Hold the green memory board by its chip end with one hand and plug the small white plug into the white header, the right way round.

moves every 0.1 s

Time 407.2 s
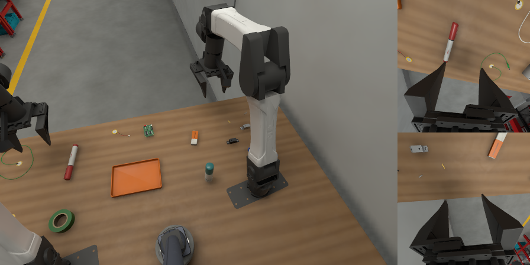C554 R514631391500600500407500462075 L377631335500600500408500462075

R500500500500500500483
R495501499
R488502499
R479504498500501500500
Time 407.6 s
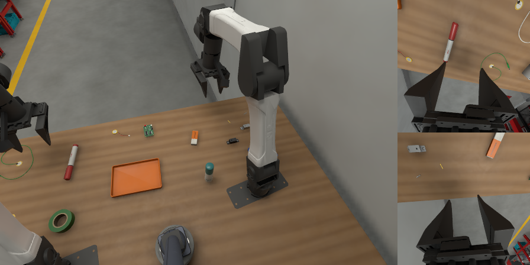C554 R512631391500600500407500462058 L377631335500600500408500462075

R471506496500502500500
R462508495
R454510493500503500500
R450512491
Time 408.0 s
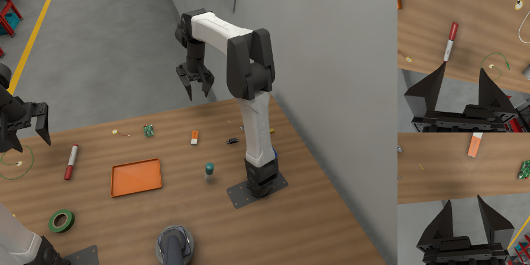C554 R497634389499600500406499465058 L377631335500600500408500462075

R447513487500503499500
R447514483500503499500
R448514480500503500500
R449514476500502500500
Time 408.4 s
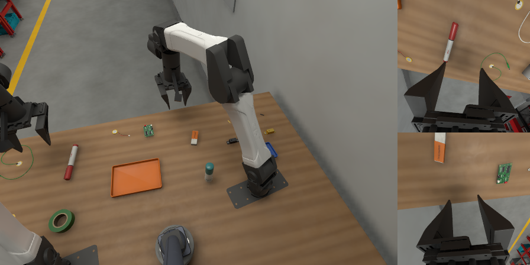C554 R477639382500600500405500468058 L377631335500600500408500462075

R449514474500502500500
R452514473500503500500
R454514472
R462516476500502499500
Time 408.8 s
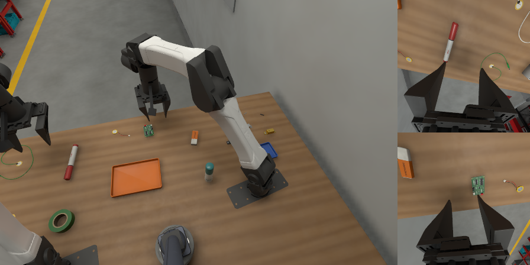C554 R459644372500600500404499471058 L377631335500600500408500462075

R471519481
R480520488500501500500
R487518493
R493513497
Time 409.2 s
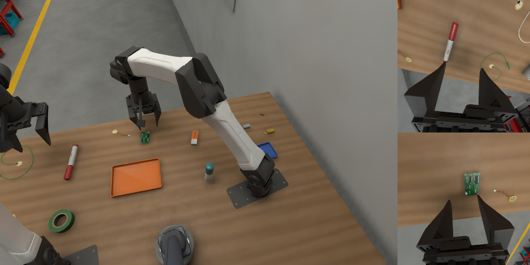C554 R452651368500600500404500472058 L377631335500600500408500462075

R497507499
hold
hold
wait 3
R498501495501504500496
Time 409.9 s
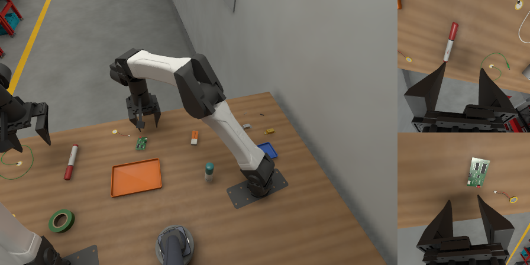C554 R452652368500600499404500471058 L377631335500600500408500462075

R495502490501507500500
R493501484500511500500
R492501481500513500500
R491501477500516500500
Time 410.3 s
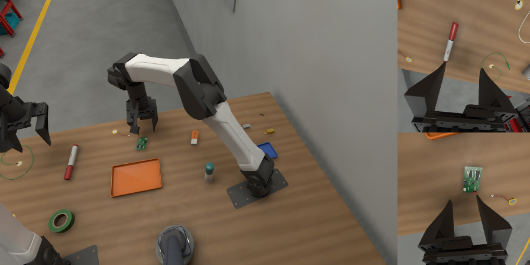C554 R450653363500600500401500483054 L377631335500600500408500462075

R490501475500517500500
R490505476500516500500
R492509480500513500500
R495513487500509500500
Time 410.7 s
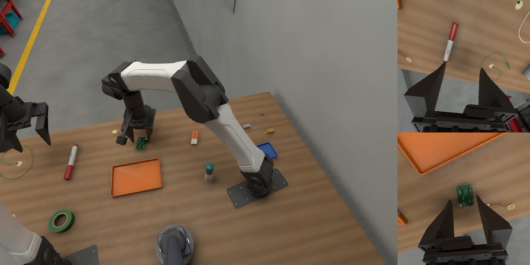C554 R446655354500600500400500503054 L377631335500600500408500462075

R497514494
R498513498
R499509500
R500506501
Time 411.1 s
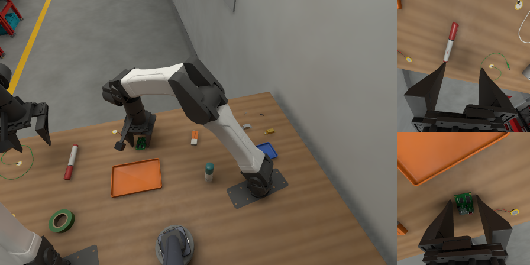C554 R445659353500600500400500507054 L377631335500600500408500462075

hold
hold
R500501500500500500497
hold
R500502500500500500497
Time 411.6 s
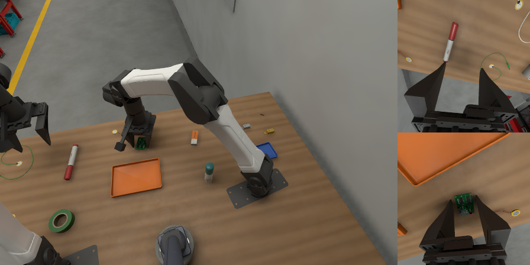C554 R446659353500600500400500507051 L377631335500600500408500462075

R499502500500500500497
hold
R499501501500500500497
hold
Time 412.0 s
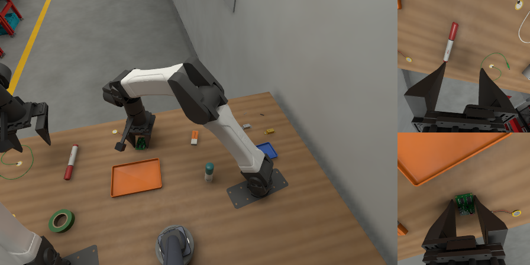C554 R446659353501600500400501507045 L377631335500600500408500462075

R498501501501500501497
hold
R499502501500500501497
hold
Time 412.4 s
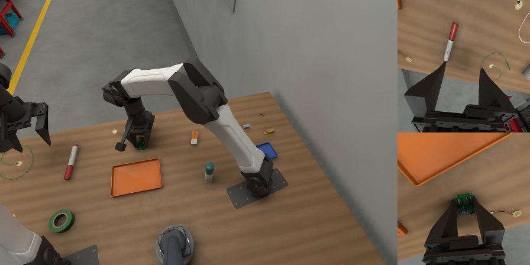C554 R446659352501600499400501506039 L377631335500600500408500462075

R498501501501500501497
hold
R498502502501501501497
hold
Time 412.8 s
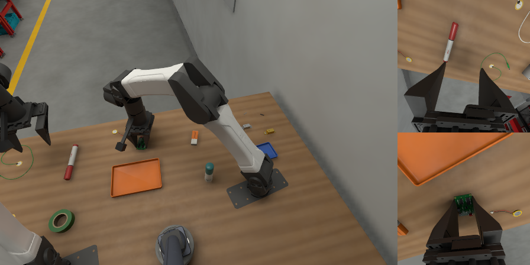C554 R446659352500600499400501507035 L377631335500600500408500462075

R497502501501500500497
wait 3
R498501502500500501497
R498501502500500501497
R497501501501500501497
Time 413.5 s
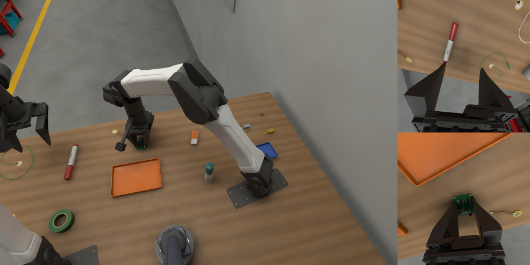C554 R446659352501600500400501506035 L377631335500600500408500462075

R498501501501500501497
hold
R498502501500500501497
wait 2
R499498502501498501497
R500495504501495501497
R501495506500490501497
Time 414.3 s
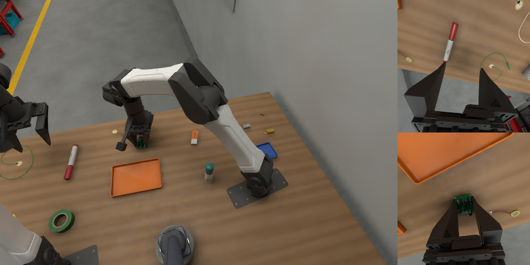C554 R446658353500600500400500503035 L377631335500600500408500462075

R503497508500485500497
R505499510500481500497
R507500510500480500497
R507500511500480500497
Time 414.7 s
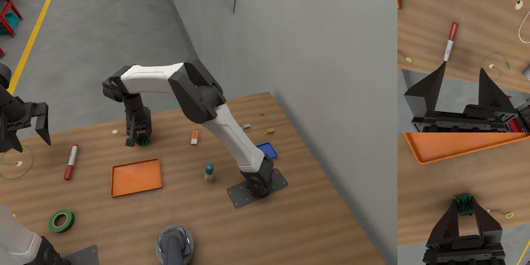C554 R448658357502600501403502478035 L377631335500600500408500462075

R507500511500479500500
R507500511500479500497
R508500511500479500497
R508500511500479500500
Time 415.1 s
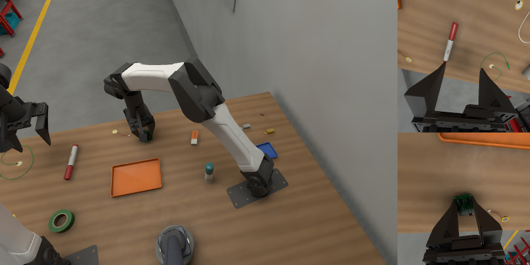C554 R451658361500600500411500454035 L377631335500600500408500462075

R507500511500480500500
R506501509500482500500
R505501507500486500500
R503503504500491500500
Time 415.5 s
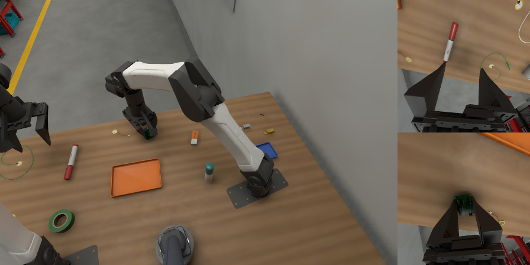C554 R453658364500600500423500436035 L377631335500600500408500462075

R502506502500495500500
hold
R501503501499499499516
hold
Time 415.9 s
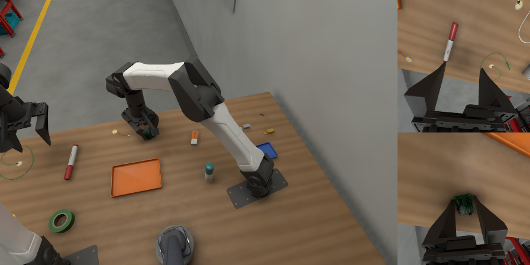C554 R453659364499600499425499434050 L377631335500600500408500462075

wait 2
R502501502
R502495502
R501487502501499500500
R496483502502495501500
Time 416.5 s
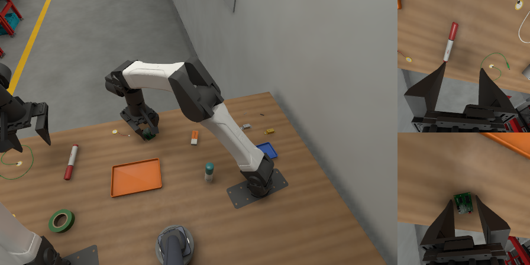C554 R453657364499600499425499434051 L377631335500600500408500462075

R490483502504490502500
R484488502505486504500
R480495501505483505497
R478500501505481505500
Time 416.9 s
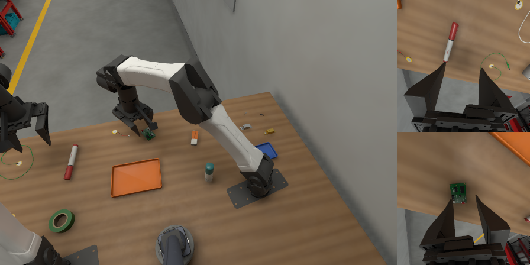C554 R447652365494600504436500423049 L377631335500600500408500462075

R477501502505481505497
R477501501506481505497
R477501501506481505497
R477502502505483505497
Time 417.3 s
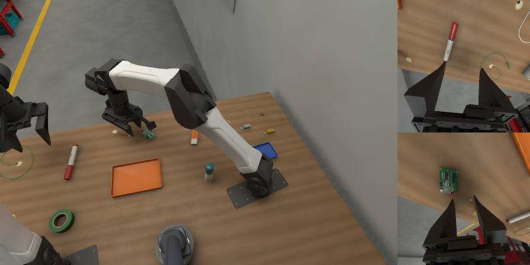C554 R439652365486599509457502410043 L377631335500600500408500462075

R478504502504487504497
R481505502502492502497
R485506502501496501497
R490504501500499500497
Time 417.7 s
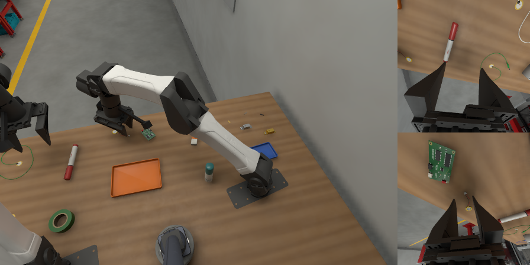C554 R432654366482598510468504405037 L377631335500600500408500462075

R496502500500500500497
R499501500500500500497
R500501500500500500496
hold
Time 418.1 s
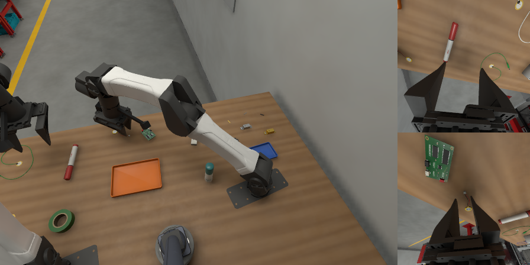C554 R431655366482598510468504405030 L377631335500600500408500462075

hold
hold
R500504498500500500497
R500508497
R500510497500501499497
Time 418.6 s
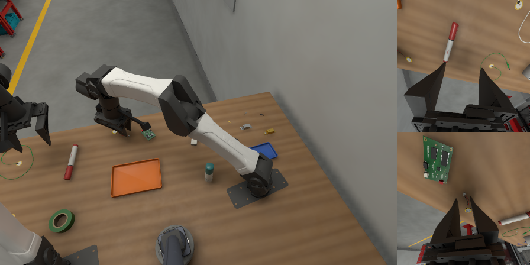C554 R431656365482598510468504405027 L377631335500600500408500462075

R500508498
R500506499500500500497
R500505500
R500503501500500500497
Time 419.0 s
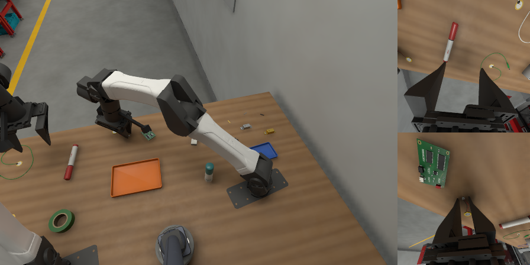C554 R431658365482598510468504405021 L377631335500600500408500462075

hold
R500501501500500500497
hold
R499502500500500500497
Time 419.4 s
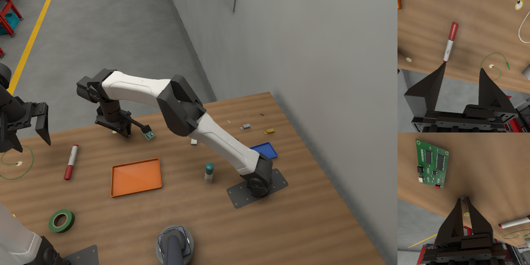C554 R431658365482598509468503405015 L377631335500600500408500462075

hold
R500501501501500500497
hold
R500502501500500500497
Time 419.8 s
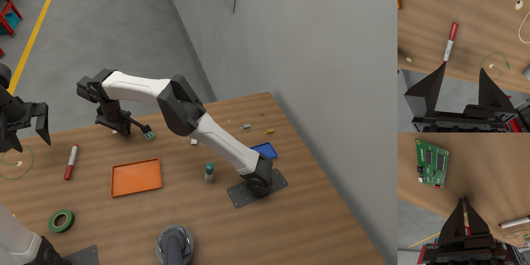C554 R431658365482598510468504405009 L377631335500600500408500462075

hold
hold
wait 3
R505499498500503499500
R511496495500506499500
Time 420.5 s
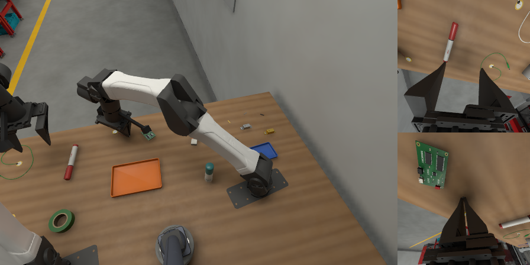C554 R432658364483598510466504406005 L377631335500600500408500462075

R518496490500510499500
R523497486500513500500
R526499483500515500500
R527500481500515500500
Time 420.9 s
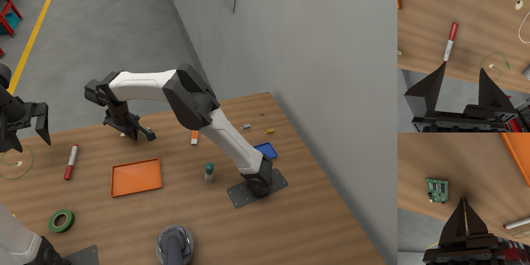C554 R440657359485598512451504413005 L377631335500600500408500462075

R524501482500513500500
R520502485500511500500
R513505490500508500500
R507506495
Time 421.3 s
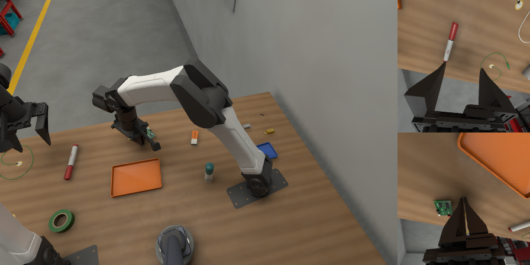C554 R446658354486598514440503420005 L377631335500600500408500462075

R503504498
hold
R502503499500501499500
R502503499500501499510
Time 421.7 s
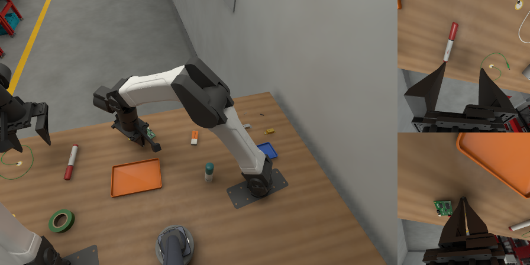C554 R446659354486598515440503420005 L377631335500600500408500462075

hold
hold
hold
R503503500500500498500
R502502500498501495500
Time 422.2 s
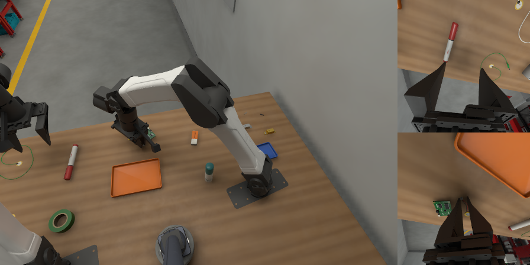C554 R446659354485598515440503420015 L377631335500600500408500462075

R502500501496501492500
R502499500494501490500
R501499500492501489500
R500500501492501490500
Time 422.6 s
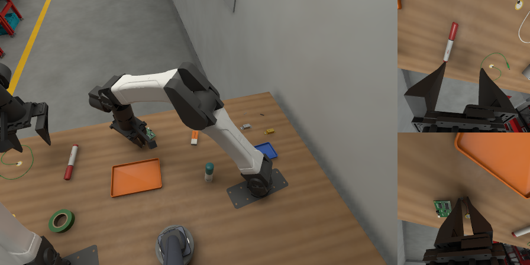C554 R447658354497600508439504421015 L377631335500600500408500462075

R500500501493501490500
R500500500494501492500
R500501500496500495500
R500501499497500497500
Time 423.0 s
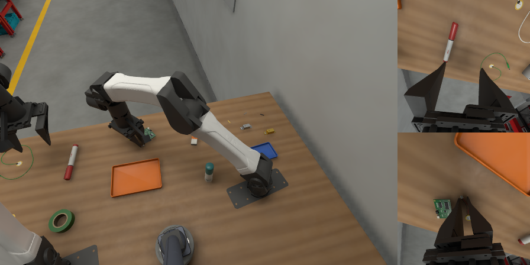C554 R447658354507600500439504421015 L377631335500600500408500462075

R499501500499500499500
hold
R500500500
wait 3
R500500501499497500500
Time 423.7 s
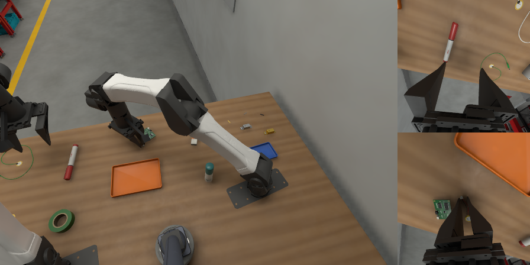C554 R446659354508600499439504421015 L377631335500600500408500462075

R500501501499494500500
R501501501499492500500
R501500501499493500500
R501501501
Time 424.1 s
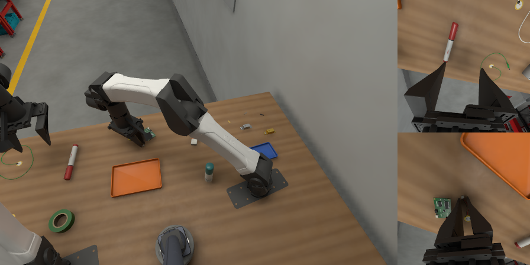C554 R447659354508600498446503416015 L377631335500600500408500462075

R501501501500498500500
hold
hold
hold
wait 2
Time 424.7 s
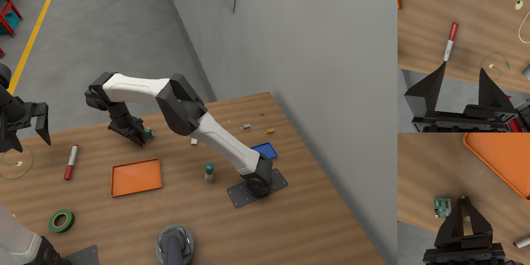C554 R447659355508600499447503415015 L377631335500600500408500462075

R500501501500499500495
hold
R500500500500499500497
hold
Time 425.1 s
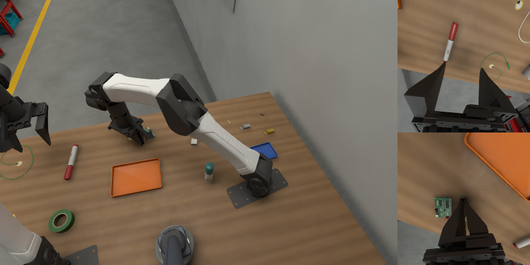C554 R447658355508600499447503415006 L377631335500600500408500462075

R500501500500500500497
hold
hold
R500501500500500500504
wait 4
R500492501501500502500 L501500500500503500473
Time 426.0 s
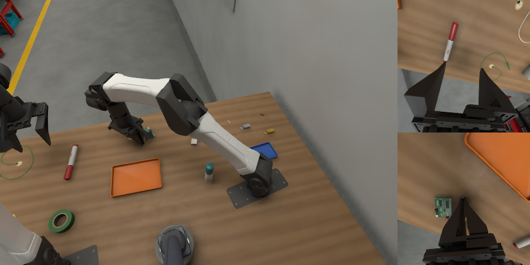C554 R447659355508600499447503415005 L377631335500600500408500462075

R500482501503500505500 L503501501500506501500
R499469502505499508500 L505501501499510502500
R500461505507500511500 L507501502499514502500
R501459507507505511500 L508501502499517502500
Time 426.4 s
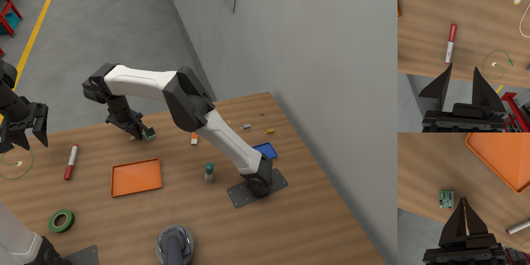C554 R447649356499600505447503415005 L378631335498600500404498473048

R503462507505510510500 L508502502499519502500
R504476508502515507500 L509502503499521503500
R506489510500519503500 L510502503499522503500
R506498510498521501500 L510502503499522503500
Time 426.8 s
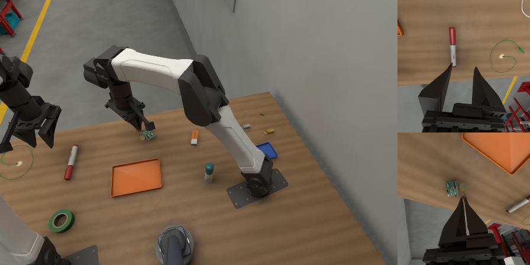C554 R448639359491599510433501426005 L382632336495600499400495499048

R505499510497521501500 L510503504499522503500
R505500510497521501500 L509503504499522503500
R505500509497521501500 L509502504499522503500
R506501509497522500500 L510502503499522503500
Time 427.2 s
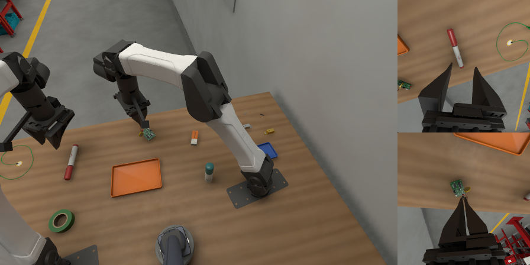C554 R450639362492599508416498446005 L385633337492600500404492527048

R506501510497522500500 L510502503499522503500
R505500511497521500500 L510502503499522503500
R505500511497521501500 L510502503499522503500
R506501512497521501500 L510502503498521503500
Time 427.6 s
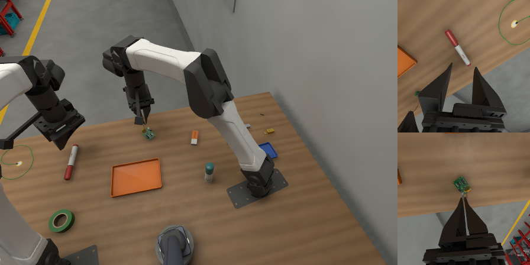C554 R452640366494600507404496472005 L389634338488599501416489553048

R506501512497522500500 L510503503498521504500
R505500512497521500500 L510502504498521504500
R505500512497522500500 L510502503498522504500
R505500512497521500500 L510502504498522504500
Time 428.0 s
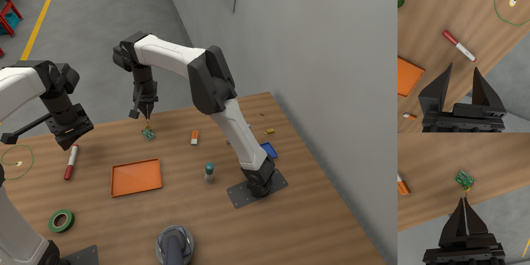C554 R454640371495600505400495499005 L393635339484599502434487574048

R506501512497521500500 L510502503497522504500
R506501513497521500500 L510502504497522503500
R507501513497522500500 L510502504497522503500
R506500514498522500500 L510502504498521504500
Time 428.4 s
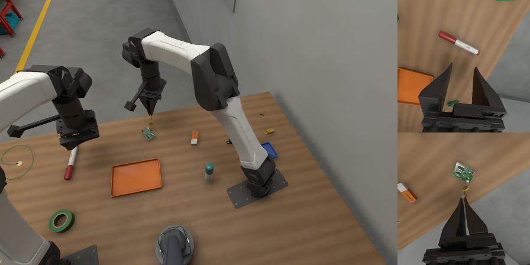C554 R456640376496600503404495526005 L397636341480598504457488590048

R507500514498522500500 L510502503498521504500
R507500514497521500500 L510502503498522504500
R507500514497521500500 L511502504498522504500
R507501514497521500500 L513502504498522504500
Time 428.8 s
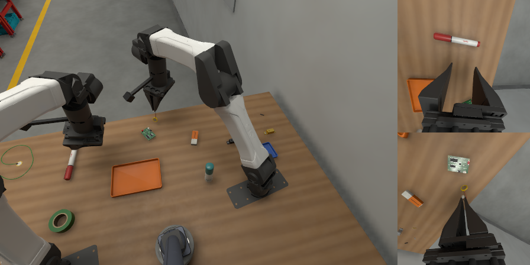C554 R459640381497600501415497552005 L401636342477597507484489598048

R507503514498521500500 L518503504498522504500
R504507508498517499500 L525504504499521505500
R500512503498513500500 L532506504500521506500
R497516499499509500500 L536506504501521506500
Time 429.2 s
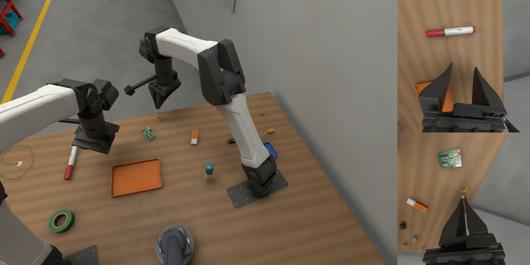C554 R460643385497600499428499570005 L410638343474596512512491599048

R495519496499507500500 L538506504501521506500
R493519493 L540506505501521507500
R492518490 L540507504501521507500
R491515489 L541507504501522507500
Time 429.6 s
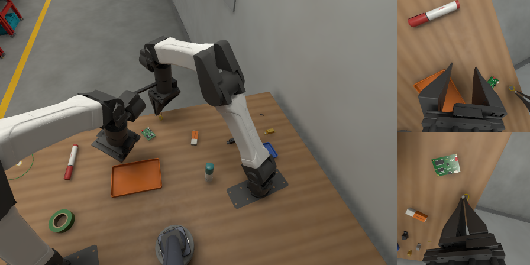C554 R458650382497600498433500574005 L424640345471593521539492592048

R491511490 L541507505502521507500
R492507492 L541508508502521507500
R495504494 L541510513502520507500
R497502497 L540513524504517508500
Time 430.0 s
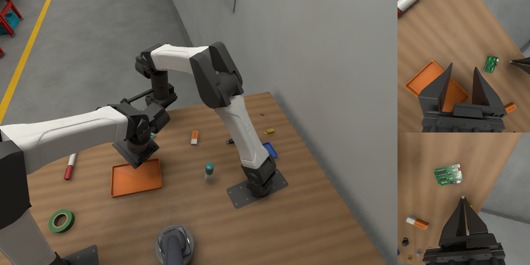C554 R456653379497600498433500574005 L440643347470590531563494578048

L537515535506513508500
L529516537506509507500
L522515534505506505500
L514514526
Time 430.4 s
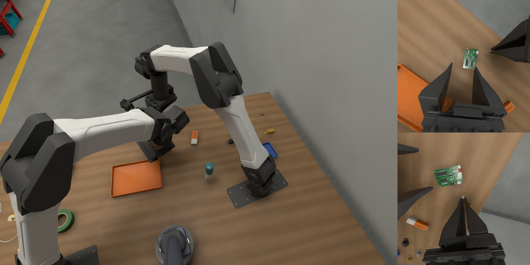C554 R455653379497600498433500574005 L451649360467585542573495568048

L510511518
L505507510
hold
hold
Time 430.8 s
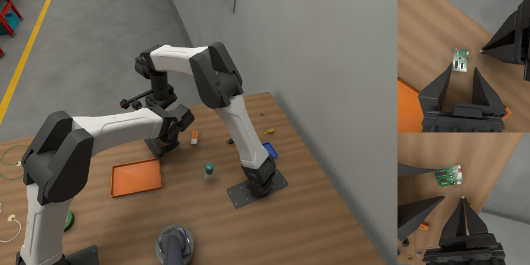C554 R455653379497600498433500574005 L454652365467584543574494568048

hold
hold
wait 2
R498504498 L499505499501498499500
R497507496501501500500 L498510497502496497500
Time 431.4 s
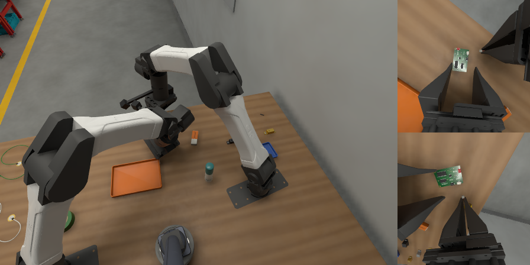C554 R455654379497600498433499574005 L454653364467584543573493568048

R497509494 L497513496502495496500
R498508494502501500500 L498513497502495496500
R498506496 L499510499
R499505497 L499508500
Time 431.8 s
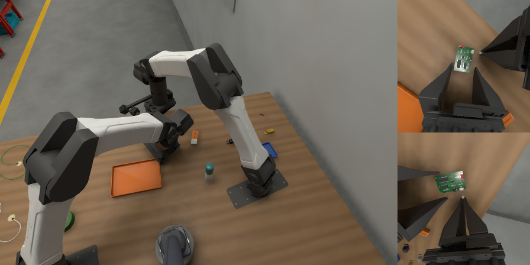C554 R454657377497600500433498575005 L453657363468584543569489572048

hold
hold
hold
L499505500500499499460
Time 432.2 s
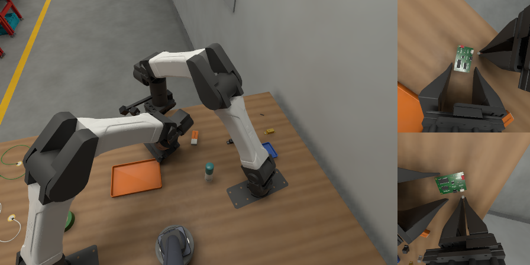C554 R454657376497600500433498575005 L453657363468584543569489572048

R500500501501500500500 L499505500500499499460
L500504500500499499461
L501504501
hold
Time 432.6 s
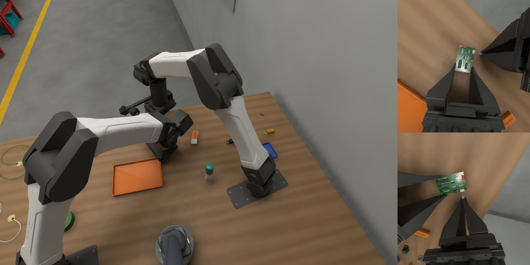C554 R454658376497600500433498574005 L453657363468584543569490572034

hold
hold
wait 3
R500500501501499500500 L500501501500500499500
R501500502500498500500 L500498500500500500500
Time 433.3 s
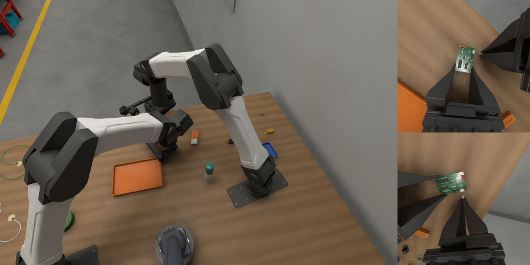C554 R454658377497600500433498574005 L453657363468585543569490572034

R502500504500496500500 L501497501500499500500
R502500504500495500500 L502497502500497500500
R503500504500495500500 L505498505500495500500
R503500503500495500500 L506499506500494500500
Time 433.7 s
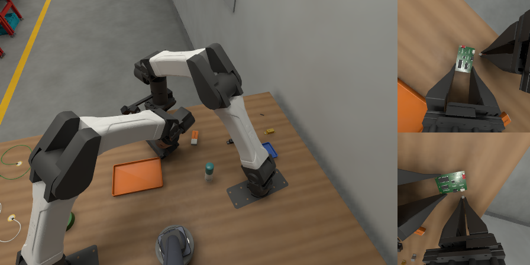C554 R455657378497600500429498570005 L454656364466585541566490574034

L505501505500494500500
L504503504500496500500
hold
L500501501500499500510
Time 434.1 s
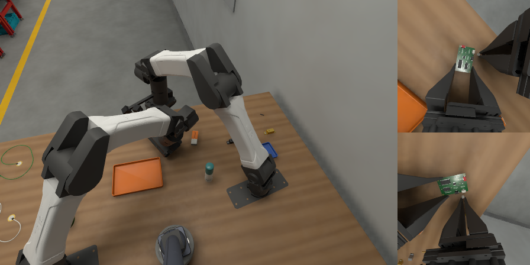C554 R455657378497600500427498569005 L455657365465585539563490577034

L500500500500499500507
hold
hold
hold
L500502500501500500500
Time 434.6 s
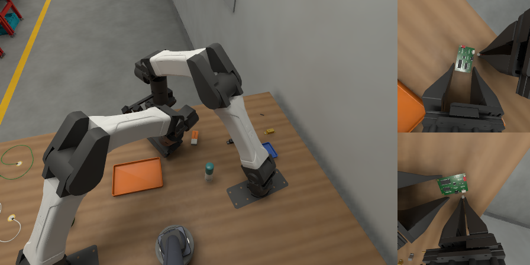C554 R455657378497600500428498569005 L456657365465585539562490578041

L500503500503500500500
L500503500503499500500
L500501500503499500500
L500501500
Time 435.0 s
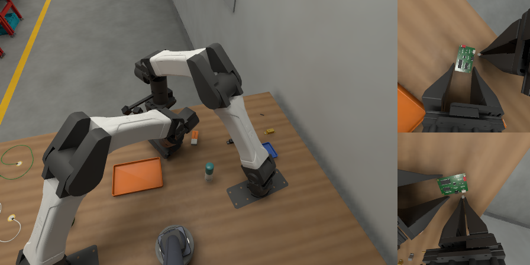C554 R455657378497600500428498569005 L455657365464583542562487578041

hold
hold
L501501500500500499460
hold
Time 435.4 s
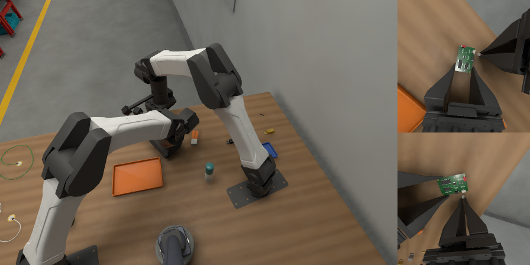C554 R455657378497600500428498569005 L455658365464583542562487577034

hold
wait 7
R499501500
R498502500
R497502501
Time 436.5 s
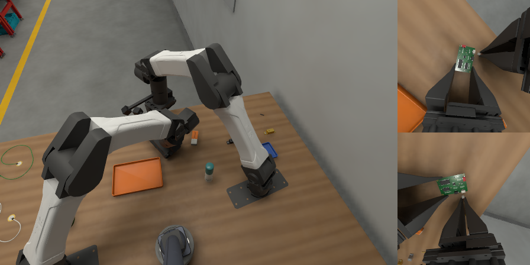C554 R455658378497600500427498569005 L455658365464583542562487577034

R497502500
hold
hold
hold
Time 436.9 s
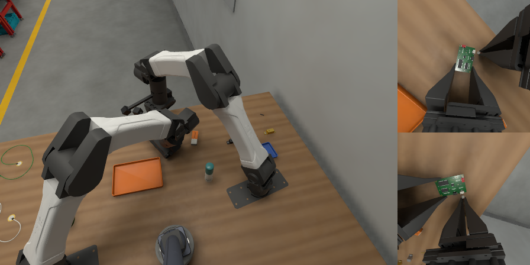C554 R454658378497600500427498569005 L455658365464583542562487577034

hold
hold
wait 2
R499501499
R498501498500499499500
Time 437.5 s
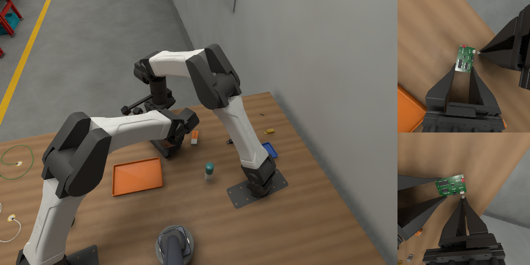C554 R454658378497600500427498569005 L455658365464583542562487577034

R498501498
R498500498500499500500
hold
hold
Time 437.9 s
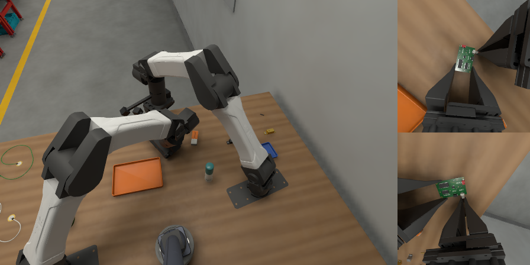C554 R453658378497600500426498568005 L455658365464583542562487577034

hold
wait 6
R500500499
hold
hold
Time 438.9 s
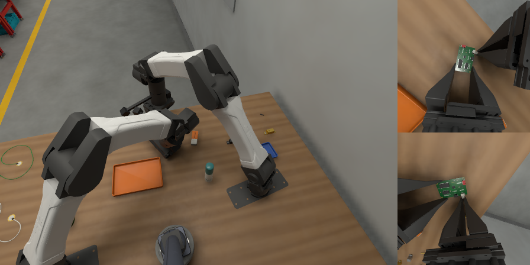C554 R454658377498600500426498568005 L455658365464583542562487577034

hold
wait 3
R499498500
hold
hold
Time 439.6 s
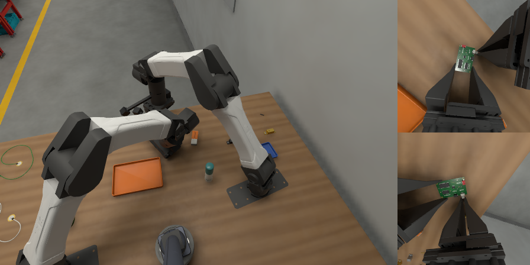C554 R453658377498600500426498568005 L455658365464583542562487577034

hold
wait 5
R499498499
R499498498
hold
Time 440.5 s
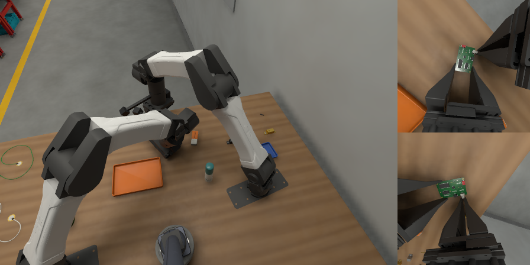C554 R453658377497600500426498568005 L455658365464583542562487577034

hold
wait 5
R498499497499500501500 L503500502501501498500
R496499495499499502500 L505500504
R495498494498499503500 L507500505502502497500
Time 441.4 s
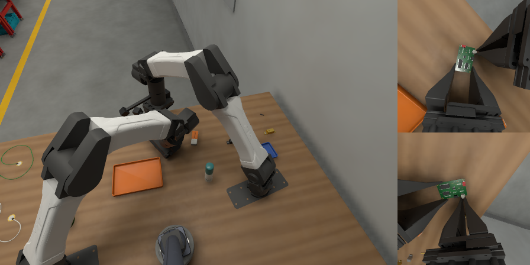C554 R453658377497600500426498567005 L455658365464583543562487577034

R494498494497499503500 L508499507
R494498493 L508499507503502496500
R494498494
R497499496498500502500 L505500504502501498500
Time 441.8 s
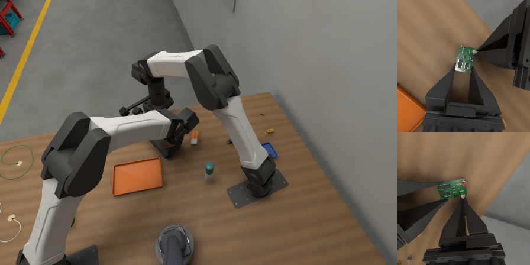C554 R453658377497600500426497567005 L456657366465583543562487577034

R498499498499500501500 L503501502500500499500
R499500498500500500500 L501501501
R499500499 L501501500500500499500
hold
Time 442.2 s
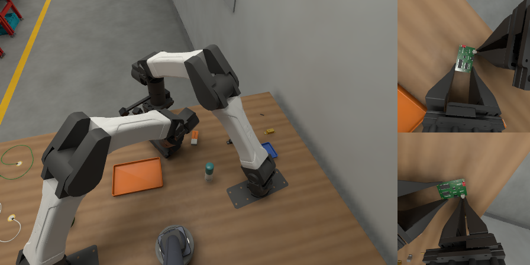C554 R453658377497600501426497567005 L455658365464583543562487578034

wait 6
R499500499499500500510
R499500499499500500509
hold
hold
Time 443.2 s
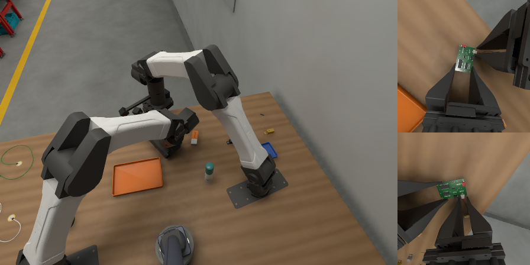C554 R453658377497600500426498568014 L455658365464583543562487578034

R500500499498500501500
R500500499496500502500
R500500499494501504500
R501500501493501504500
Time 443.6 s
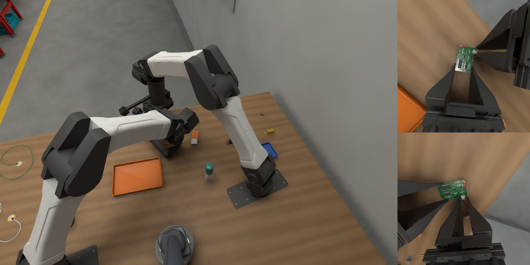C554 R453658377495600497427498568014 L455658365464583543562487578034

R502501502492501504500
R502501502493501504500
R501501501495501503500
hold
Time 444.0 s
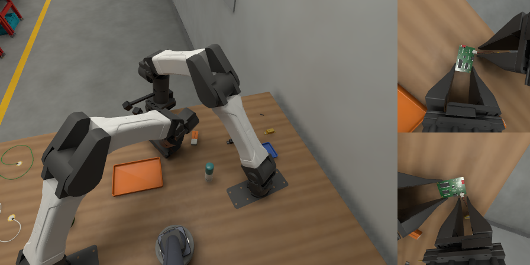C554 R453658378490599488428501569014 L455658365464583543562487578034

hold
R500500499499500500500
hold
R500500499
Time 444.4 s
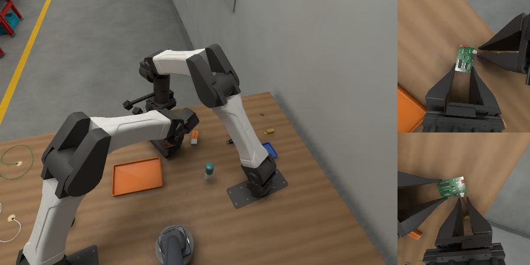C554 R454658378490599487428501570014 L455658365464583543562487578034

hold
hold
R500501499
R501502499
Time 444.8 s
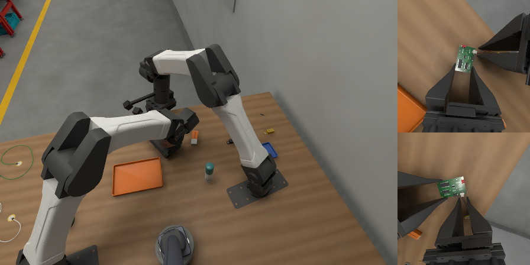C554 R454658378490599487428501570014 L455658365464583543562487578034

hold
hold
hold
hold
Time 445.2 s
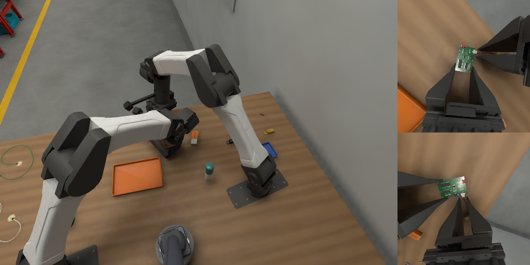C554 R454659378490599487428502570014 L455658365464583543562487578034

hold
hold
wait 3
R499499500500500500497
R499499500500500500496
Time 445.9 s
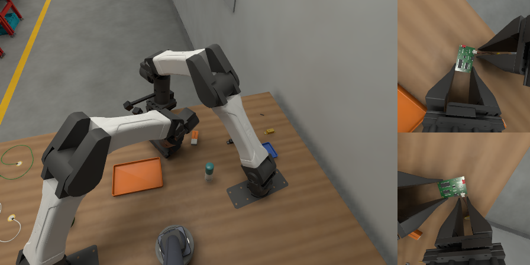C554 R454659377490599487428502569010 L455658365464583543562487578034

hold
R500500500500500500497
hold
R500501500499500500497
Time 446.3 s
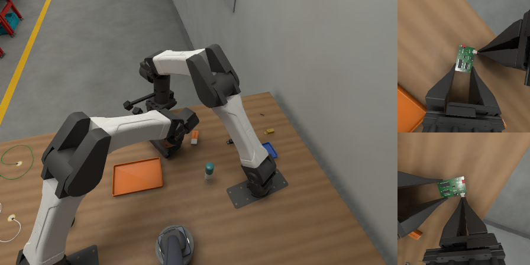C554 R454659378490599487428502570000 L455658365464583543562487578034

hold
hold
hold
hold
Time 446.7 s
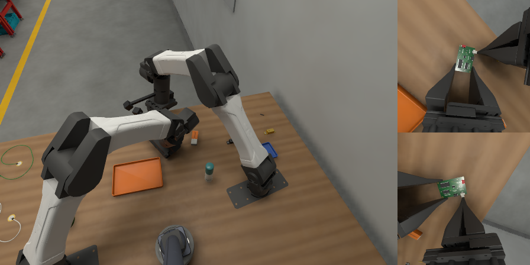C554 R454659378490599487428502570000 L455658365464583543562487578034

hold
hold
hold
R498499498499499501500 L503500502501501499500
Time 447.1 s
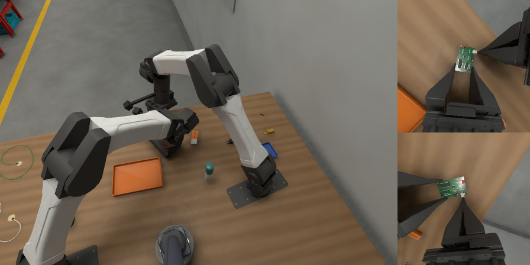C554 R454659378490599487428502569000 L455658365464583543562487578034

R497499496498499502500 L506500505502502498500
R495497493497500503500 L509499508503502496500
R492496490495500505500 L514498513505503494500
R487492485492499507500 L521495519508505492500
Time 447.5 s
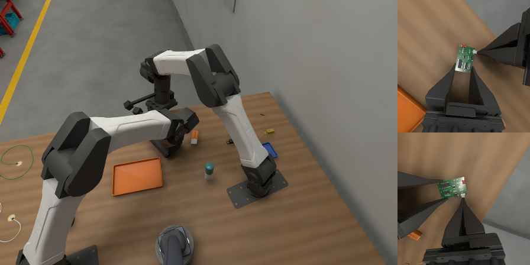C554 R453659377489598486428502569000 L456657366465583543562486577034

R483489481490499510500 L527493525511507489500
R483488480489499510500 L528493525
L528493524510507490500
R483489480 L527493524510507490500
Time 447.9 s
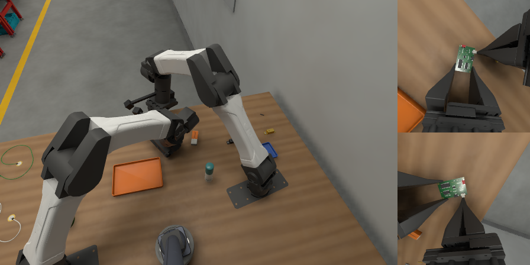C554 R453658377489598486428502569000 L456657367466583545562484577034

hold
hold
hold
hold
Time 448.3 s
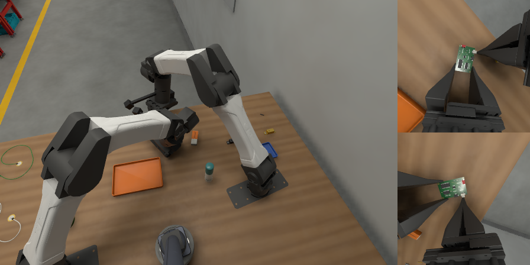C554 R453658377489598486428502569000 L456657367466583545562484577034

R480486476487499511500 L532492527512509489500
R477483473486499513500 L536490532514510487500
R474481470484498515500 L540488535515511486500
R473479467482498516500 L544486538516512485500
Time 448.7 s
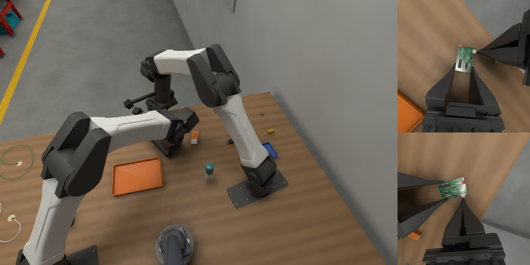C554 R453658377488598486428501569000 L457657367466582546562482577034

R473479467 L544485538516512484500
L544485538
hold
hold
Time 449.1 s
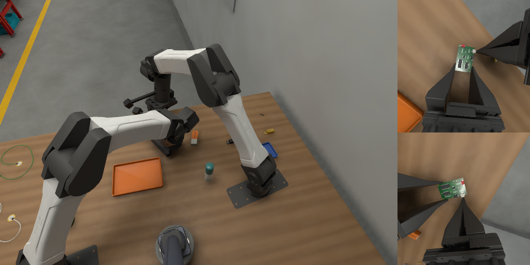C554 R452658377487598486428501569000 L457657367467582546561482577034

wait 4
R477483469483498513500 L538488533514512487500
R480486473485498512500 L533491528511510489500
R483490477488499510500 L528494523509509490500
R487493480490499508500 L523496518506507492500
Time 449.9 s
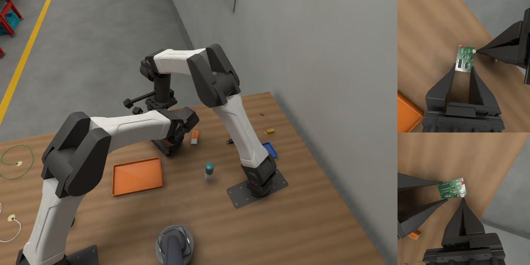C554 R452658378488598486428500569000 L457657367466582546561482577034

R490494484492499506500 L518498513504506494500
R493495488494499504500 L513500509502505496500
R496496492496500502500 L509501505501504497500
R498497495497500501500 L506501502500503499500
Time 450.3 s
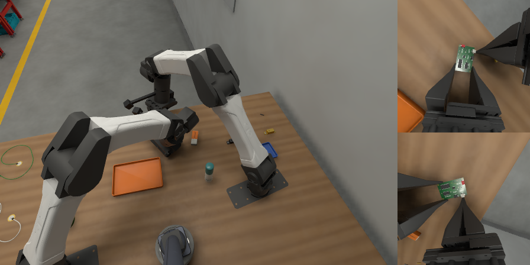C554 R453658378488598487428501569000 L456657367465582545561484577034

R500499497498500500500 L504502500499502499500
R500500498499500500500 L501502498498501500500
R500501499500500500500 L500502498
R501501500 L500502498498500500500
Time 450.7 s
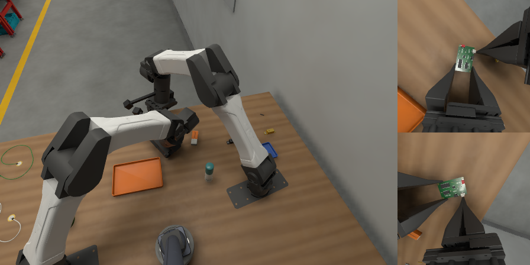C554 R453658378489598486428501569000 L456657366465583544562485577034

R502500500500500499500 L500503498
R501500499
L501502498
hold
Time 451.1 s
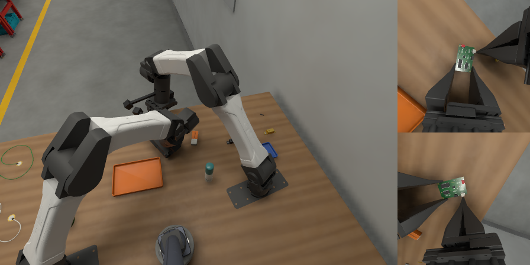C554 R453658378489598486428502570000 L456658366464583544562486577034

hold
hold
hold
hold
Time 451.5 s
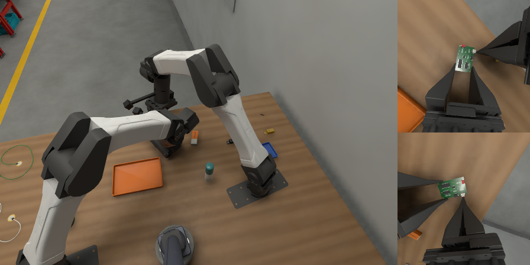C554 R453658378489598486428502570000 L456658366464583544562486577034

hold
hold
R501500500500500499516
hold
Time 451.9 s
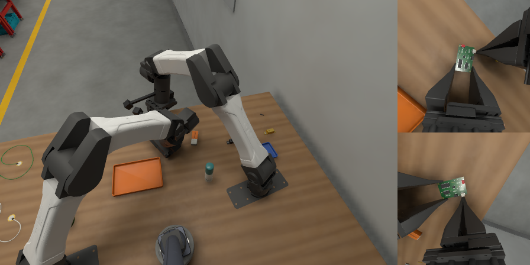C554 R453658378489598486428502570012 L456658366464583544562486577034

hold
hold
hold
hold
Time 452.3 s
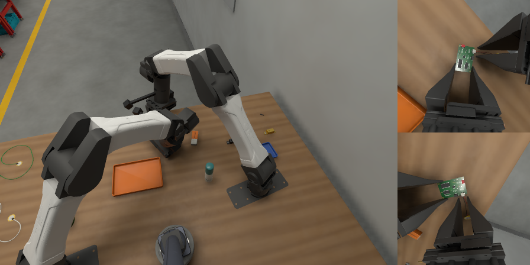C554 R453658378489598486428502569016 L456658366464583544562486577034

R502495502 L500502499
R503489504 L500502499498500500510
R507484508502499499500 L501502499498501500507
R511482512503499497500
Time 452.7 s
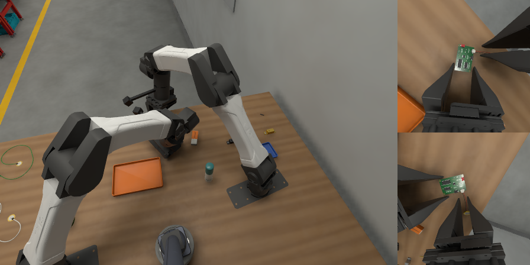C554 R455654380490599487428502569016 L455658366464583543562486577041

R516478516504500496500
R520476518505500495529
R524479517505500495500
R525482514505500496500
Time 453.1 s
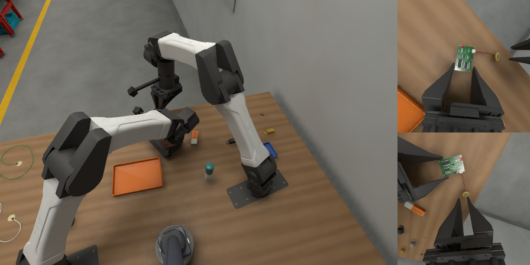C554 R463646386496600493428502569016 L455658366464583543562486577041

R524486511504500497500 L502497497
R521490510503500497500 L503490496499500499500
R517493507502499497500 L501482494
R513495505502499498500 L500477492499500498500
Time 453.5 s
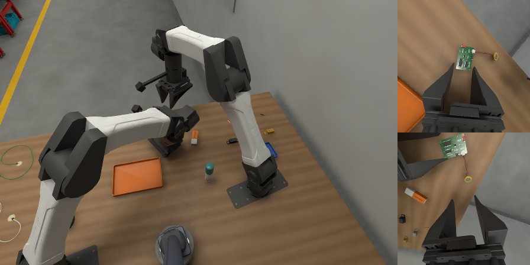C554 R470643389500600497428502569045 L456653365465583542562487577041

L494477489498501497500
L488479488497501496514
L486482489497501496500
L485485491497500497500
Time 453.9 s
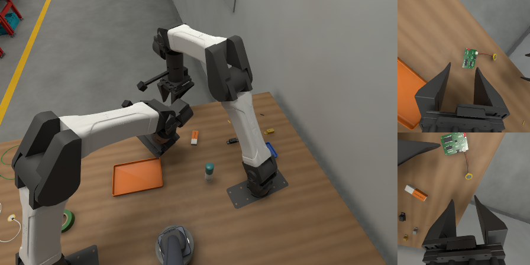C554 R471642389500600498428502569045 L452646361469586540562486577055

L488489493498500498500
L491492495498500498500
R501499500 L495496497
L498498498
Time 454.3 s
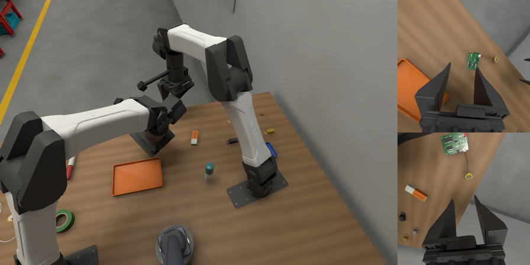C554 R471642389500600498428502569045 L449643359471588538562487578055

hold
hold
hold
hold
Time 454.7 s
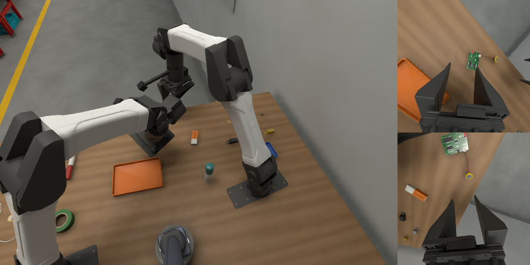C554 R471642389500600498428502569045 L449643359471588538562487578055

hold
hold
hold
hold
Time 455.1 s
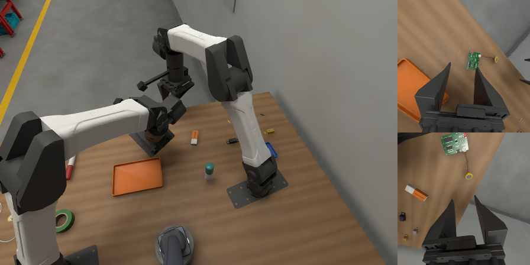C554 R471642389500600498428502569045 L449643359471588538562487578055

done
